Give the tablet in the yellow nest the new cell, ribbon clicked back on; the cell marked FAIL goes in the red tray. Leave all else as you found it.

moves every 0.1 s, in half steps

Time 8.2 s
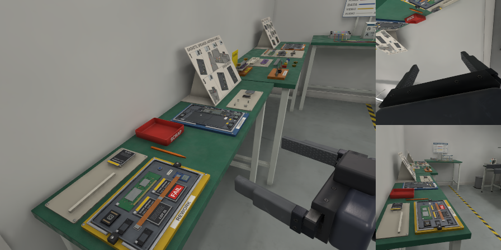C530 R524552309432508573427503432110e550484213

hold
B501498500
B504491500
B508482500
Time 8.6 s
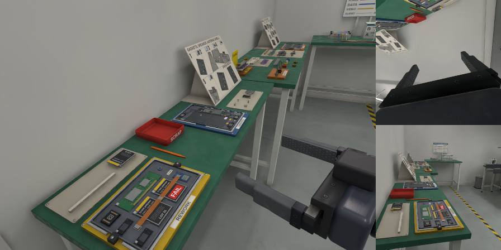C530 R525551311432508573427503432110e551484214

B512473500
B516465500
B519458501
B522452501
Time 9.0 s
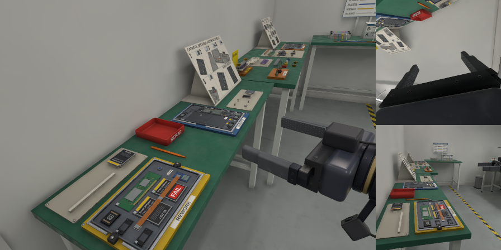C530 R531551328432508573427503432110e556484229

B524446500
B526441500
B528439501
B529438501
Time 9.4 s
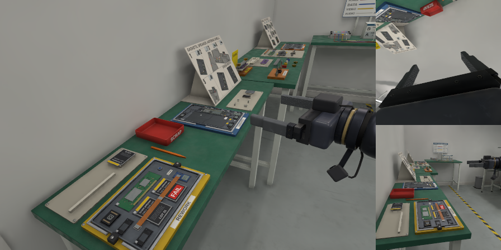C530 R540552355432508573427503432110e565484255

B528438501
B527439500
B526442500
B525446501
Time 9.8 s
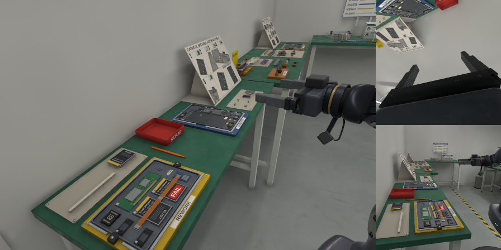C530 R550552382432508573427503431110e575484282

B522451501
B519457500
B515466500
B512473500
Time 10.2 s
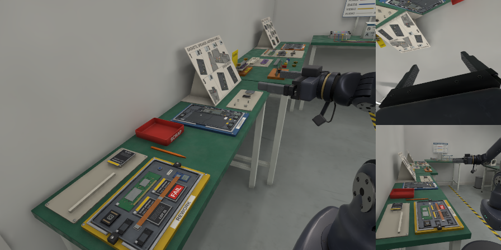C530 R556552400432508573427503431110e582484302

B509481500
B504491500
hold
hold
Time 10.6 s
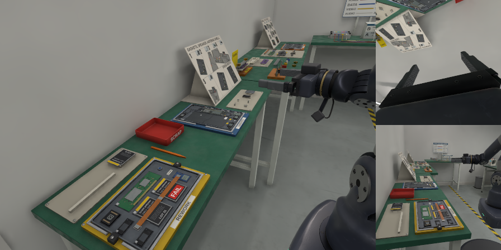C530 R557552403432508573427503431110e584484307

hold
hold
R495502497504496491500
R486504491512490481500
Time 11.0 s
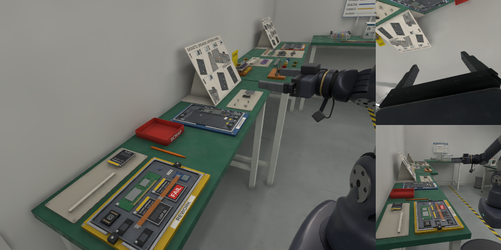C530 R556552402431509571429508430110e584484307

R469508478520480469500
R454514466527470460500
R447518460532464455500
R445518458537458454460
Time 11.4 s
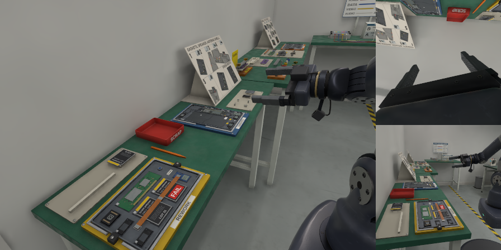C530 R546555395420518557455543422110e584484304

R447518460540456455460
R451518461540456457460
R451518461541454461460
R451518459541450463460
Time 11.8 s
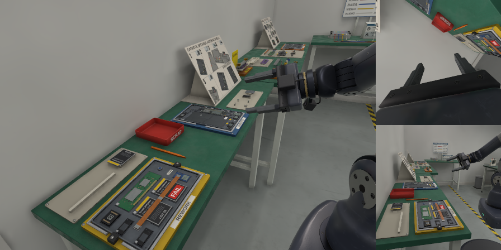C530 R535559386412531535500574433075e586484304

R453516461542448467460
R455516460543448469460
R458516464543448473500
R457516462544444475500
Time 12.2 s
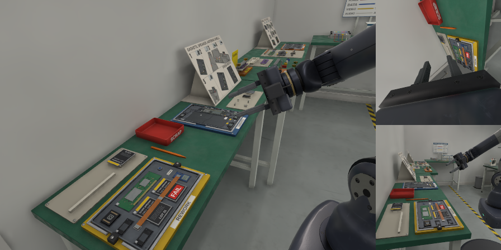C530 R526562379411543514536586463043e588484307

R460516463543446479500
R460516463543444481500
R462516465543442483500
R462516465542440485500
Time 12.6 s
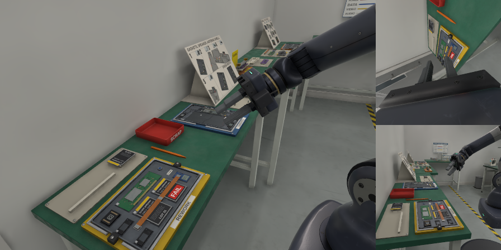C530 R517566370418557490555582519030e588483311

R462514465540442488500
R465514466541442490500
R465516466543440491500
R465516466542438494500
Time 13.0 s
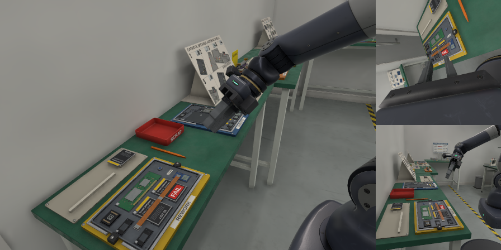C530 R509570362431569476541564565030e586483317

R465514468540438494500
R465514470540438496500
R465514470538438498500
R467516470536438499500
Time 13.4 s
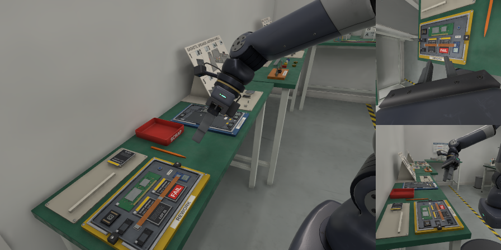C530 R501573356447579469504539592030e582483321

R467516470535436499500
R465518470535436501500
R463520471535436501500
R461522469533434499500
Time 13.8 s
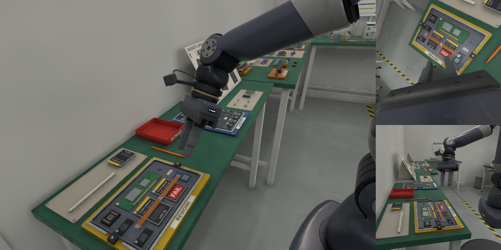C530 R493577349464588469457514589030e575484325

R454530464528432498500
R449540459526434499500
R449548459522440498500
R454550464518448496500
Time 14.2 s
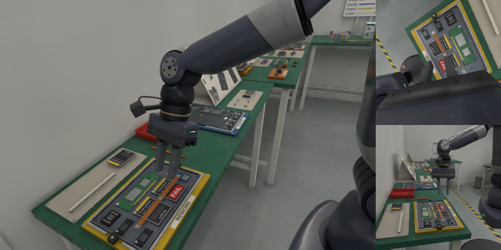C530 R483585342478593472424502565030e561487328

R468540474511460496500
R485524487506476499500
R495510495504490499500
hold
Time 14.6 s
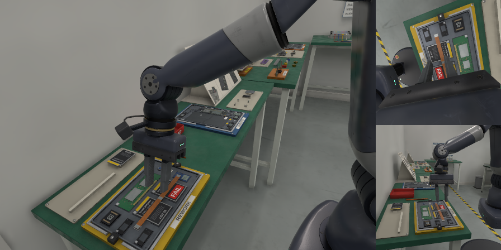C530 R478592338487596474412500547030e552491329

hold
R502500502
R502502502
R501516506
R500534512500500502500
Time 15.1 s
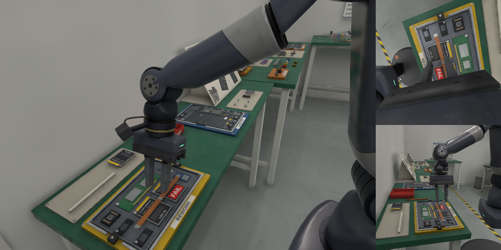C530 R478593339487596474412500547030e551491329

R499548516
R499554516
R500544510
R503526504
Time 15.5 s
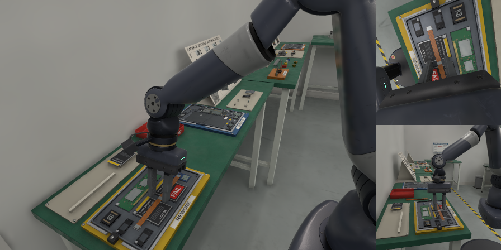C530 R477604342486596474412500547030e546494333

R502512502
hold
hold
R502498500500502500469
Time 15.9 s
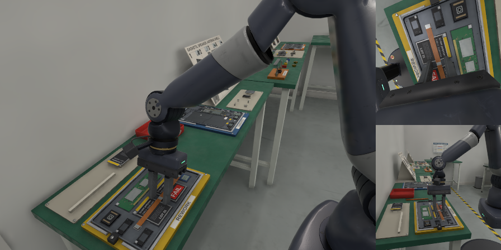C530 R477605342486596474412500547031e545495333

hold
hold
hold
hold
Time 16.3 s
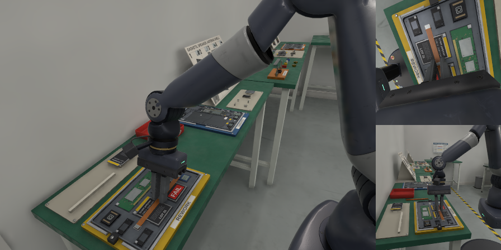C530 R477605342486596475412500548012e545495333

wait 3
R502492500
R502486500
R500474500
R494462501
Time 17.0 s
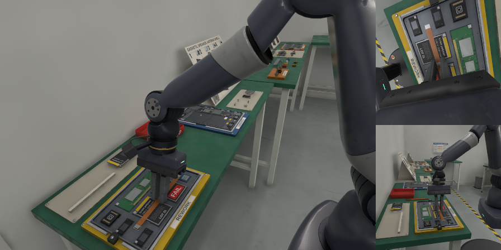C530 R477604342487596474412500547011e545495333

R471446506
R447458511
R423476514498498500500
R407488517
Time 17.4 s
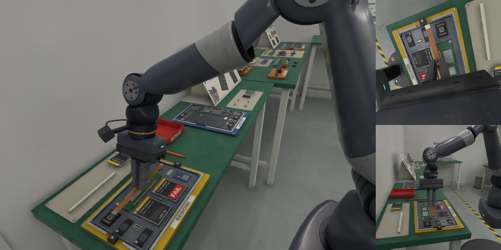C530 R463596344486596474412500547011e542497333

R402498518
R406502517
R411508516
R419516514
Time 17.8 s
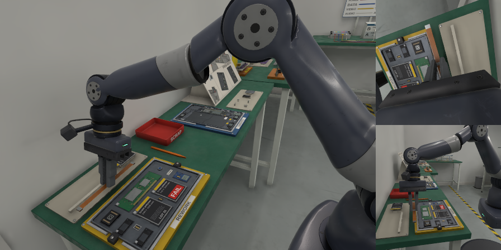C530 R443597348487596474412500547011e526509337

R443520512
R469518506
R488508502
hold
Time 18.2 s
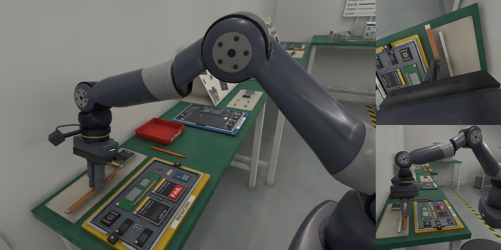C530 R436600350486596474412500547011e519517339

hold
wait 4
R506496501
hold
hold
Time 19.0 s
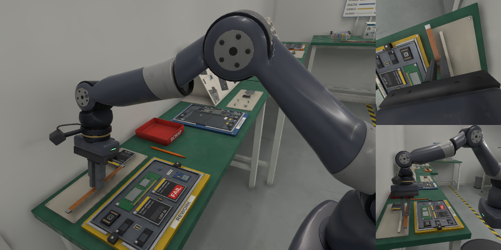C530 R436600350486595474412500547011e520516339

R502498500
hold
R496502503
R485506507
R478512511
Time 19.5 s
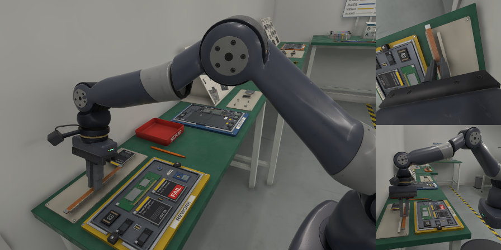C530 R434601351486596474412500547011e518518340

R476518511502502500500
R484520509
R493518504
R500512502500500502519
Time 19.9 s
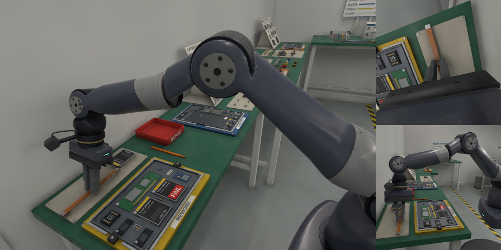C530 R430606352486596475412500548011e515524341

hold
hold
hold
hold
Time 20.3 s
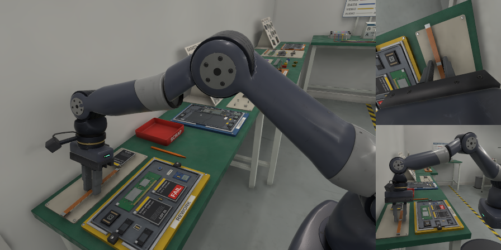C530 R431606352486596475412500548029e515524341

hold
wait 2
R504480499
R508462498500504500500
R524452499500520500500
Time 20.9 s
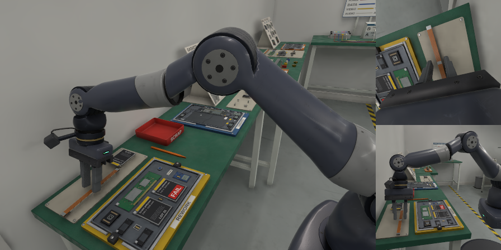C530 R431604352486596475412499548030e516522341

R545456499500538500500
R559468498500550500500
R565480497500556500532
R565492499498556500500
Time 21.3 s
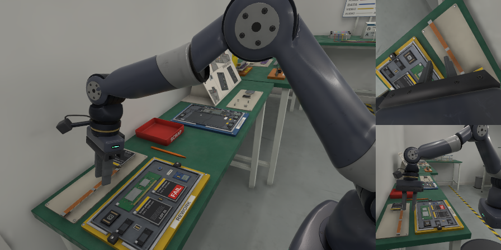C530 R442596351478596482435499576034e528507337

R567496499498558500500
R567498499500556498500
R567498499500556498500
R569498498500558500500
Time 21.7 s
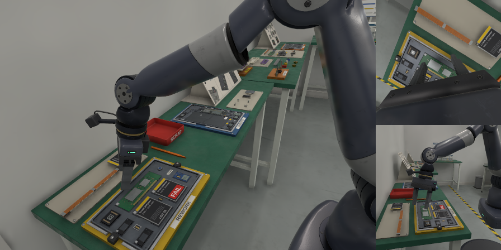C530 R456596351472596492473500596062e541497332

R569498498500558500500
R569498498500556498500
R569502500500556498500
R567506501500556500500
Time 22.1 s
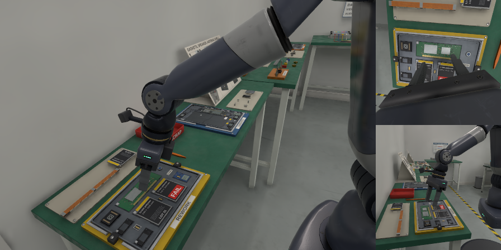C530 R471596351471596505516500599062e553490327

R565510499500554500500
R549512498498542500500
R533514499500528500500
R516510501
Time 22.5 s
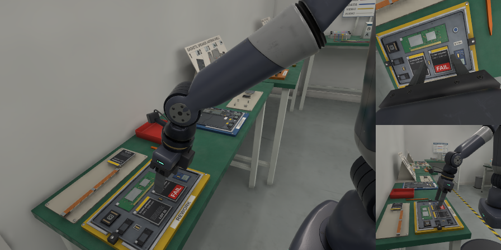C530 R482599350473595514546500589062e559488324

hold
hold
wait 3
R500500500
hold
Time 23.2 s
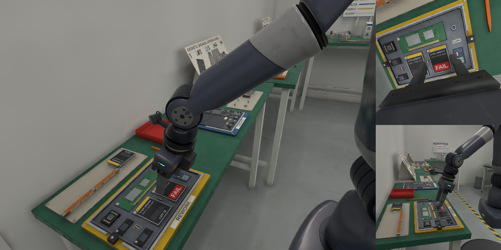C530 R483599350474595514547500588062e559488324

hold
hold
R501512504500502498500
R501526504
R500528502
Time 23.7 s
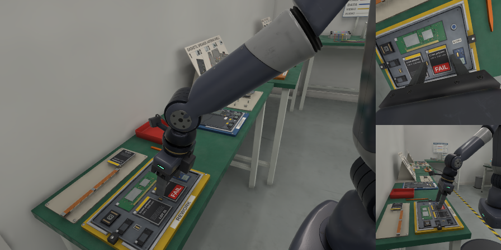C530 R482602351475596514548500588062e556489325

R502522502
R502512502
hold
R502500500
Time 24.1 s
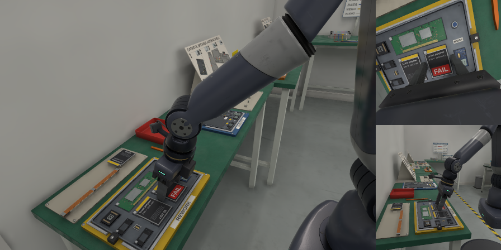C530 R482605351475596514548500588062e554489326

R502500500500500500460
R502500500500500500460
R502500500500500500460
R500500502500500500490
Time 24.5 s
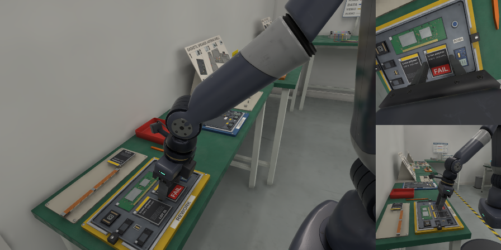C530 R483605351475596514548500588055e554489326

R500500502500500500490
R500500502500500500490
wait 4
R502486500
R500472502
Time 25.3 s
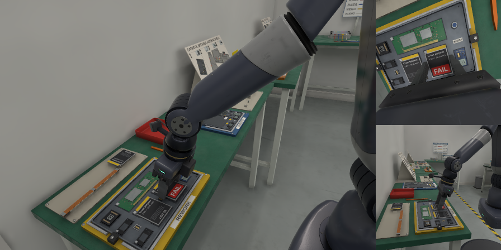C530 R482603351475596514548500588055e555489326

R499454515
R495444534
R488454564
R483474589
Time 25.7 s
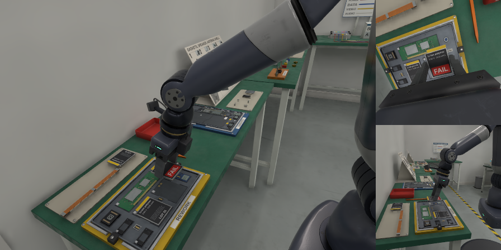C530 R480594361475596514548500588055e559488327

R480488604500502500500
R480496610
R480500610
R481500608502502502500
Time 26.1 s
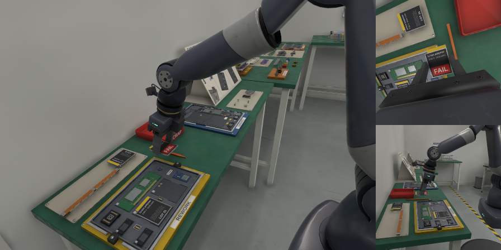C530 R476593384475596514548500588055e552492337

R480500610
R480500610500504500500
R480500610
R481500608500502502500
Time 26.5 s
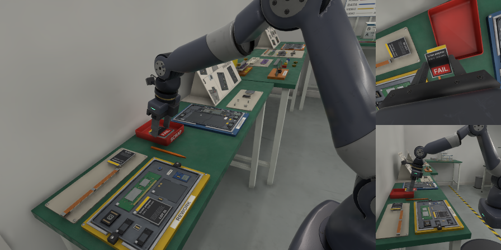C530 R471593408475596514550500587055e545500350

R482506602
R482512593
R487516566
R494516540
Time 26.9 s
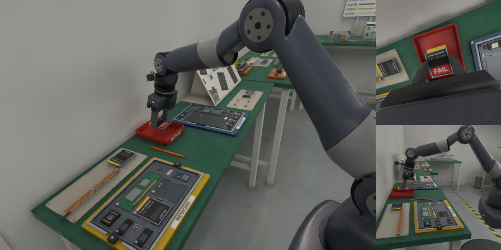C530 R468597426475596514550501586055e539511362

R499510516
R501502504
hold
R502498498500502500500
hold
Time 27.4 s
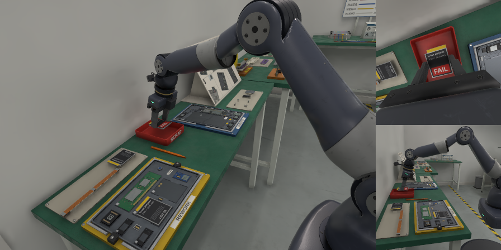C530 R467598427475596514551501586055e539512363

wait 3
R502496500
hold
hold
R502498498
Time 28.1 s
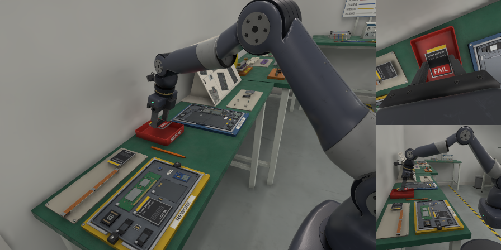C530 R467597427475596514551501586055e539512363

hold
hold
R502512500
R502526498
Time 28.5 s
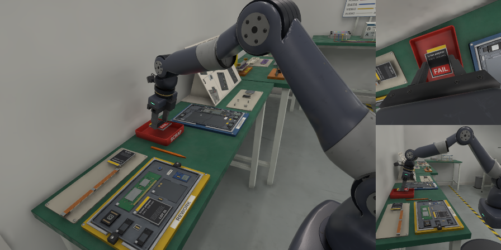C530 R467599427475596514551501586055e538513363

R500536498
R500538498
R502534498500500502500
R502522498500500502513
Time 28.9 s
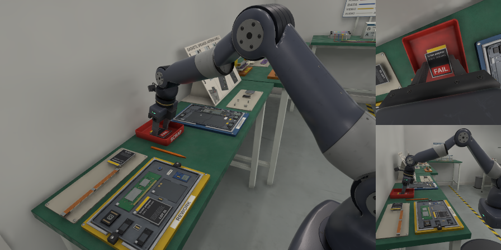C530 R467607426474596514551501586055e537515365

R502508500
hold
R504504501
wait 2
R504486501
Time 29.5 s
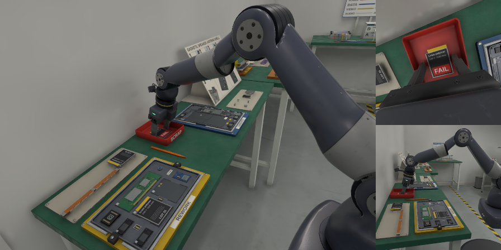C530 R467607426474595515551501586067e537515365

R502468500500498500500
R496450491500490500500
R488446480500480500500
R479456468502464502500
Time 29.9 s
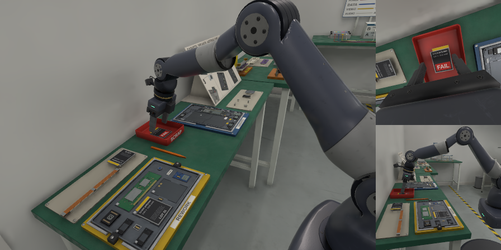C530 R466599424473596513544500590068e538512363

R473472457503452504500
R470484451501446504500
R470492453500446502500
R470496451500444502500
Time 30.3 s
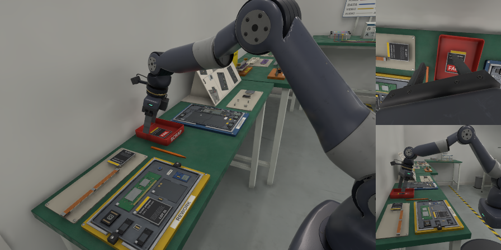C530 R459595415469595503507500600068e537512360

R472496451498446502500
R472498453499446504500
R472498453501446504500
R474498450500446502500
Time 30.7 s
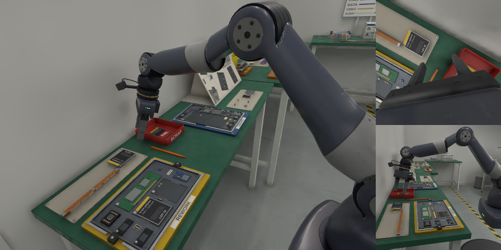C530 R452595404469594489466499594068e533514360

R474498450498446502500
R474500452498444502500
R474504454498446502500
R476506452496446503500
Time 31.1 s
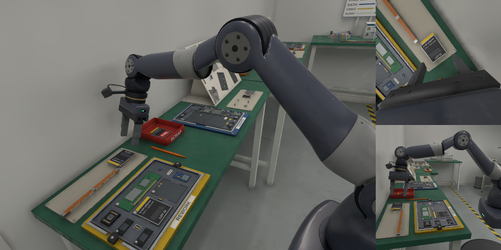C530 R446595394475594477431500573068e527520360

R479508455498450502500
R483512467498464502500
R489512478498476500500
R498508490498488500500
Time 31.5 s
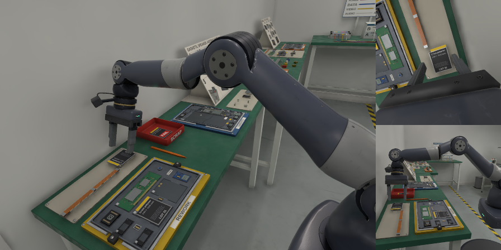C530 R442597387481593469414500551068e521527359

hold
R502498500
hold
R502500500
R500508500502500500500
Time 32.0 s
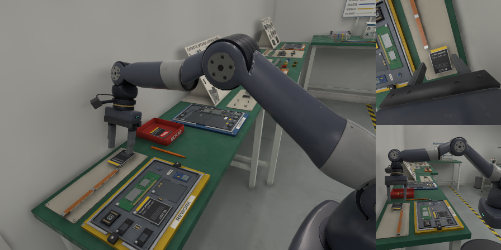C530 R441598386482593468412500548068e521527359

R498516502
R498522502
R500524502
R502520500
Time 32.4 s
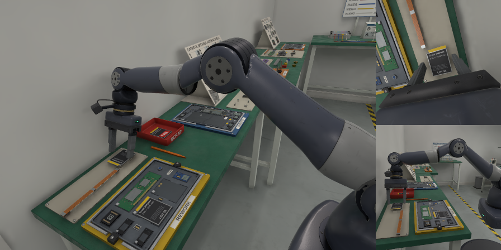C530 R441603387482593469412500548068e520529360

R502514500
hold
R502500500
R502498500500500500460
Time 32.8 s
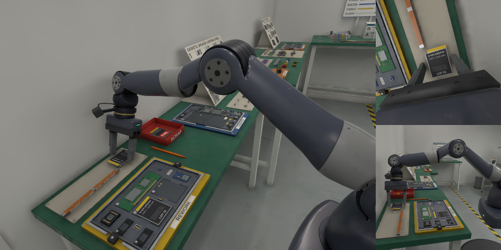C530 R441605387482593469412500548068e520530360

R502498500500500500460
R502498500500500500460
R502498500500500500460
R502498500500500500490
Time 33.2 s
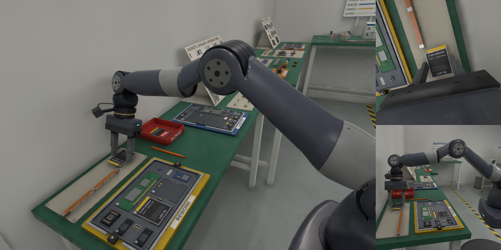C530 R441605387483593469412500548054e519530360

R502498500500500500490
R502498500500500502490
hold
hold
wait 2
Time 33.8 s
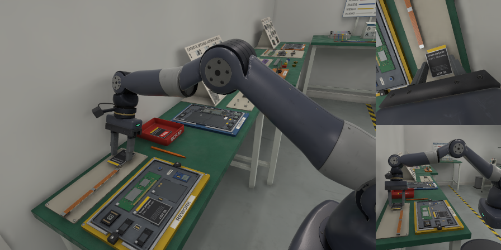C530 R441605387482593469412499548054e520530360

R504480499500502500500
R507464494500506500500
R521456481500522500500
R536460466500540500500
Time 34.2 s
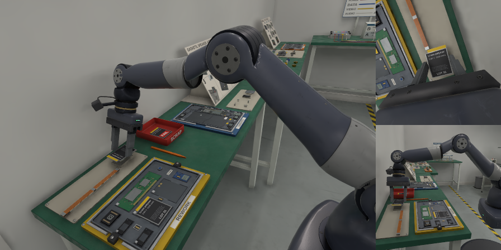C530 R443598384479593471419499558054e523523358

R547472458500550500500
R552484455500556500500
R554494456500556500500
R556496456500556500500
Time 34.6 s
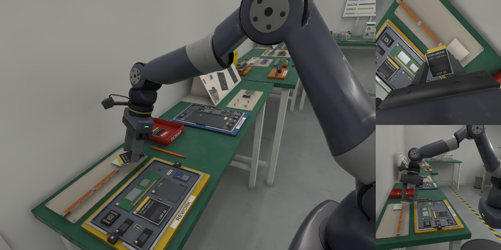C530 R455596374468593483450499586054e536505347

R556498454500558498500
R556498454500556498500
R554500454500556500500
R556500456500556500500
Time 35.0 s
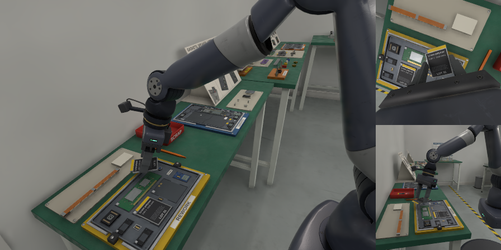C530 R466596364464593498491499600054e548494336

R558502453498558500500
R556506456498556500500
R554516456500556500500
R551524459500552500500
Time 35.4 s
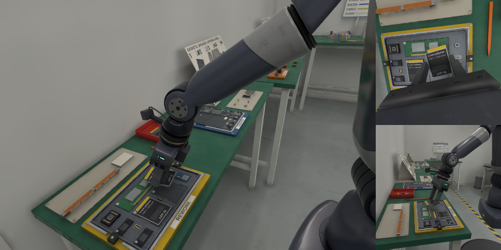C530 R478599354465593513533499595054e557489327

R539526470500538498500
R525522483498524498500
R513514493498512500500
hold
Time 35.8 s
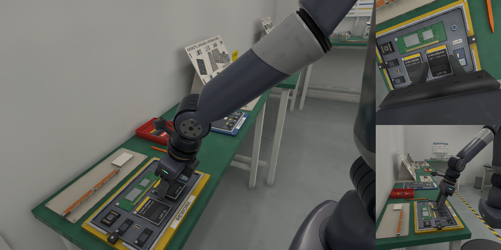C530 R483603351468593518547499588054e558488324

R502500500
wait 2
R502502502
R502506502500502500500
R502508502
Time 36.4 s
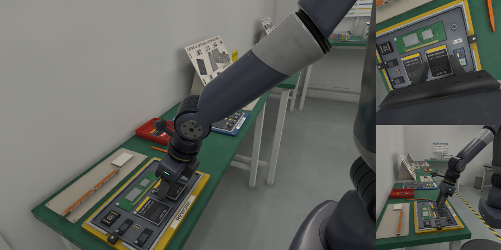C530 R483603351468593518547499588054e557488324

R500506500
R500506500
R502506500
R502504502
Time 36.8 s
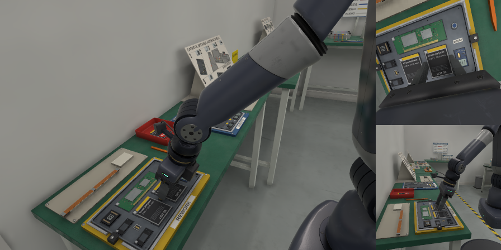C530 R483605351468593518547499588054e556489325

hold
hold
R502502502500500498510
R502502502500500498507
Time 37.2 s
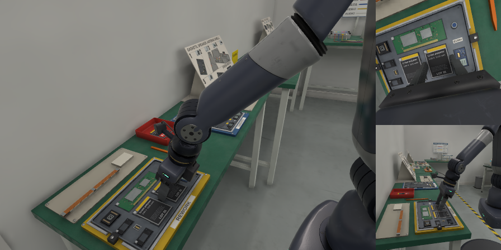C530 R483605351469593518547499588063e556489325

R500500500500500500500
hold
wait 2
R500484502
R498468500500498500500
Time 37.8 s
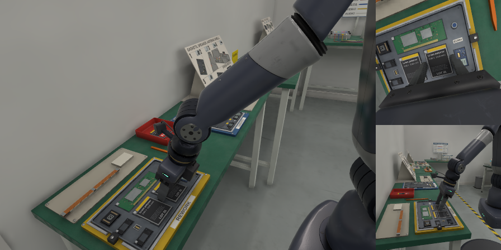C530 R483604351469593518547499588061e557488325

R488454500500488500500
R474452501500476500500
R456462503500462500500
R443476501500452500468
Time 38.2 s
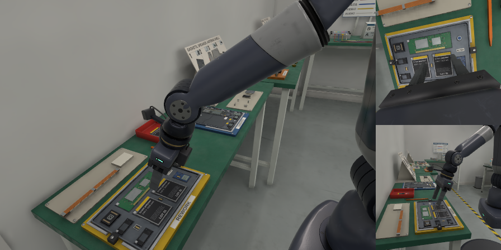C530 R477595351466593512531499595061e559488325

R437488501500448502500
R437494503498446502500
R441498502498448500500
R439498502500446500500
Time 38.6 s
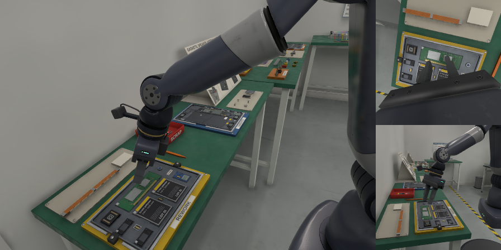C530 R463593351464593497492500600030e550492329

R441500502500446502500
R443500501500448502500
R443498501500448502500
R441498502500446500500
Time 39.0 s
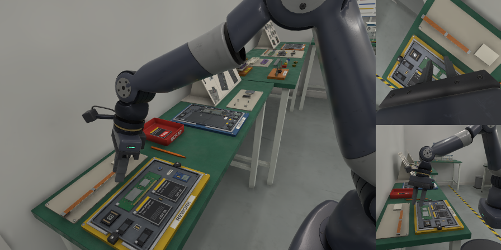C530 R449593352468593484453499588029e538499335

R443500501500448500500
R445502501500448500500
R447504503498448502500
R451506502498454502500
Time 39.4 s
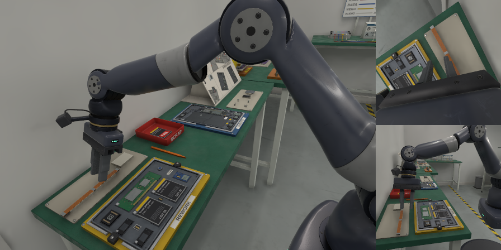C530 R438594352476594474426500567029e524512340

R462510502500464500500
R478510500500476500500
R492504502
R500500500500498502500
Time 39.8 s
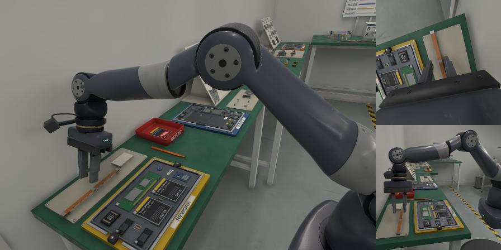C530 R431596353483593468412501547029e517521342

R502498500
hold
R502500500
R502510500
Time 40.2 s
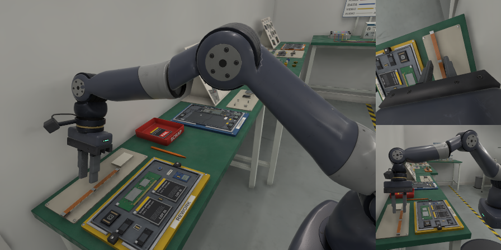C530 R431596353483593468412500547029e517521342

R502520500
R502530500
R502532500500502500490
R504526499
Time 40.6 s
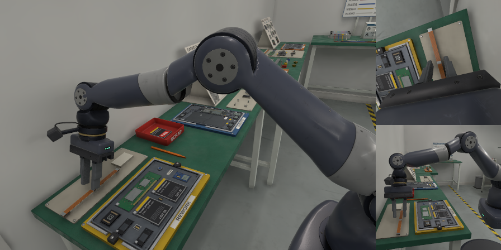C530 R430602352483593468412500547029e516523343

R504518499
hold
R502500500
hold
hold
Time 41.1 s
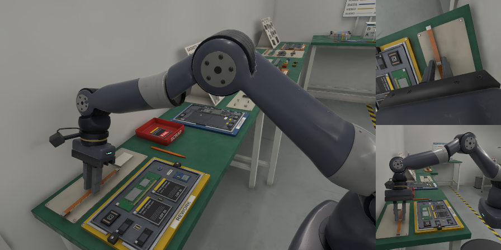C530 R430605352483593468412500548019e515524343

R502496500500500502480
hold
hold
hold
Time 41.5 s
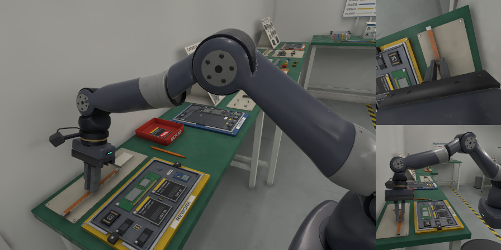C530 R430605352482593469412500548011e516523343

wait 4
R506482501
R512464500
R539454492
R569458486
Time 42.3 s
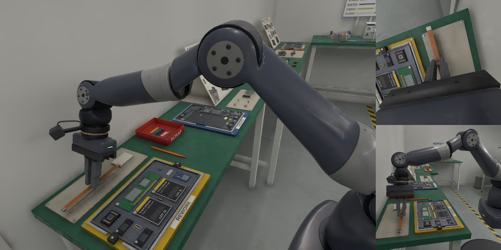C530 R434599351482593469412500548011e519518342

R594470481
R608486478
R612496477
R610502478
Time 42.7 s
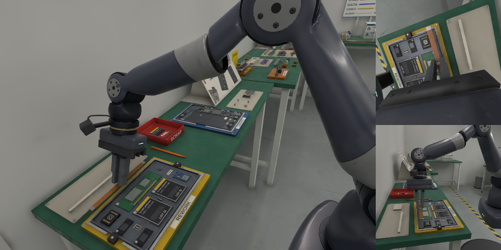C530 R455596347482593469412499548011e535502337

R608512478
R596520480498498498500
R571526488
R542524494
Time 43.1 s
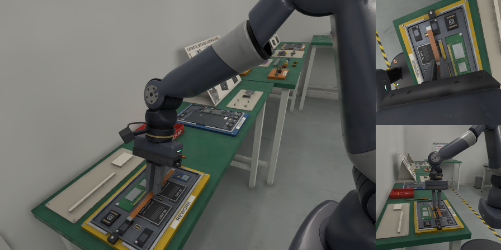C530 R475600342482593468412500548011e546494334

R518514496
R508506498
hold
hold
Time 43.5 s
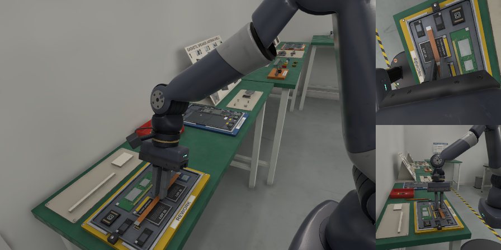C530 R478602342483593468412500547011e547494334

R500504500502500502500
R500508500504502501500
R500510500
R502510500
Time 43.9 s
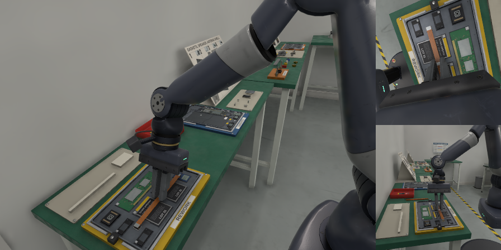C530 R477604342482594469412499548011e546494334

R502510500
R502508500
R502510500
R502514500
R502518500
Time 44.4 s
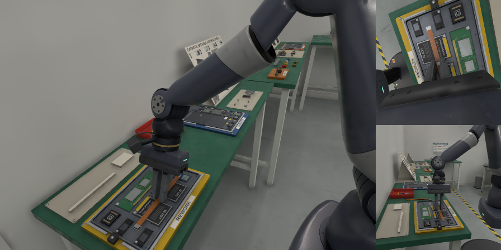C530 R477605342482593469412499548011e546495334

R502518502
hold
hold
R502512500
R502506500
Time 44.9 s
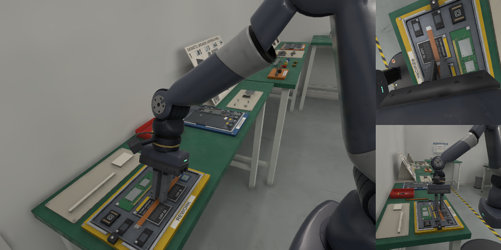C530 R477605342481593469412498548011e546495334

R502500500
R502494502
R502492502
hold
hold
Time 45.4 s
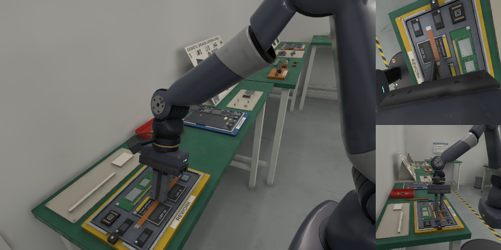C530 R477605342482593469412499548011e546495334

R502492502500500500519
hold
hold
hold
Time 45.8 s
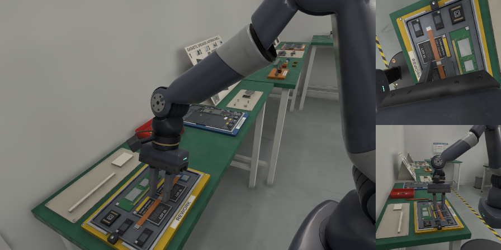C530 R477604342482593469412499548030e546494334

hold
hold
R502492500
R502476500
R510456498
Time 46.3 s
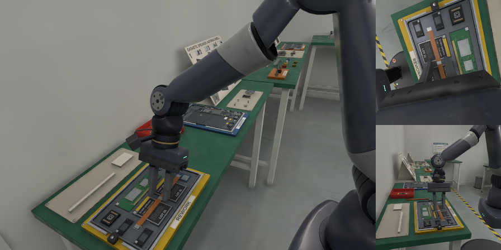C530 R477602342482594469412499548030e547494334

R523436493
R539426490500500500530
R556424486
R566432484
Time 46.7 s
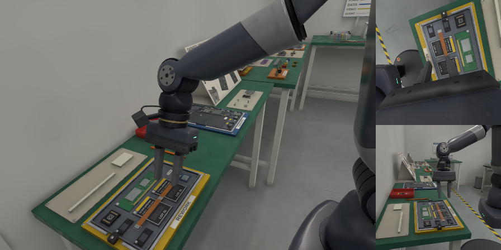C530 R483589340482594470412499548036e561487328

R572438481
R564448485
R547466488
R525482495
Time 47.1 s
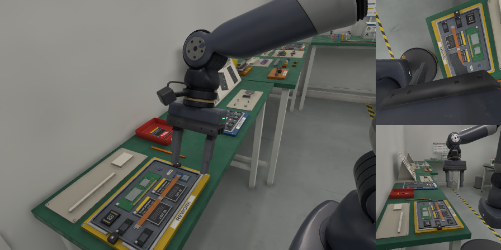C530 R498576336482594470412498548060e576484321

R510494498
hold
hold
hold
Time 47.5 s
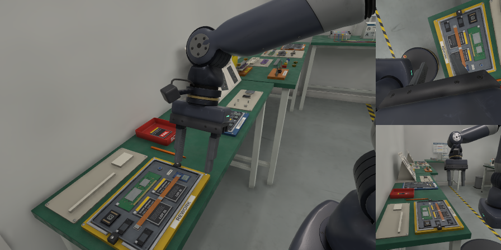C530 R499575336482594470412499548060e577484321

hold
hold
R500500502
hold
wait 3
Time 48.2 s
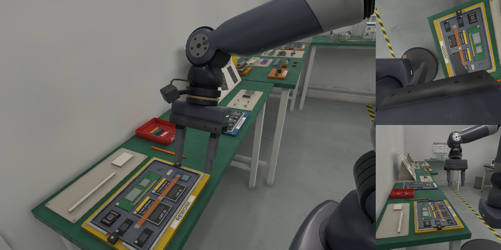C530 R499575336482594470412499548060e577484321

hold
hold
hold
hold
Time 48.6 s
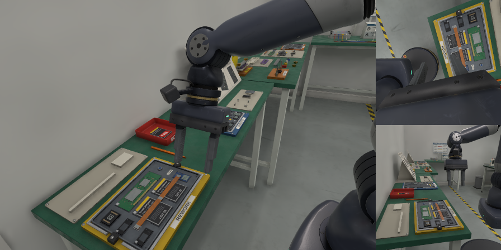C530 R499575336482594470412499548060e577484321

done
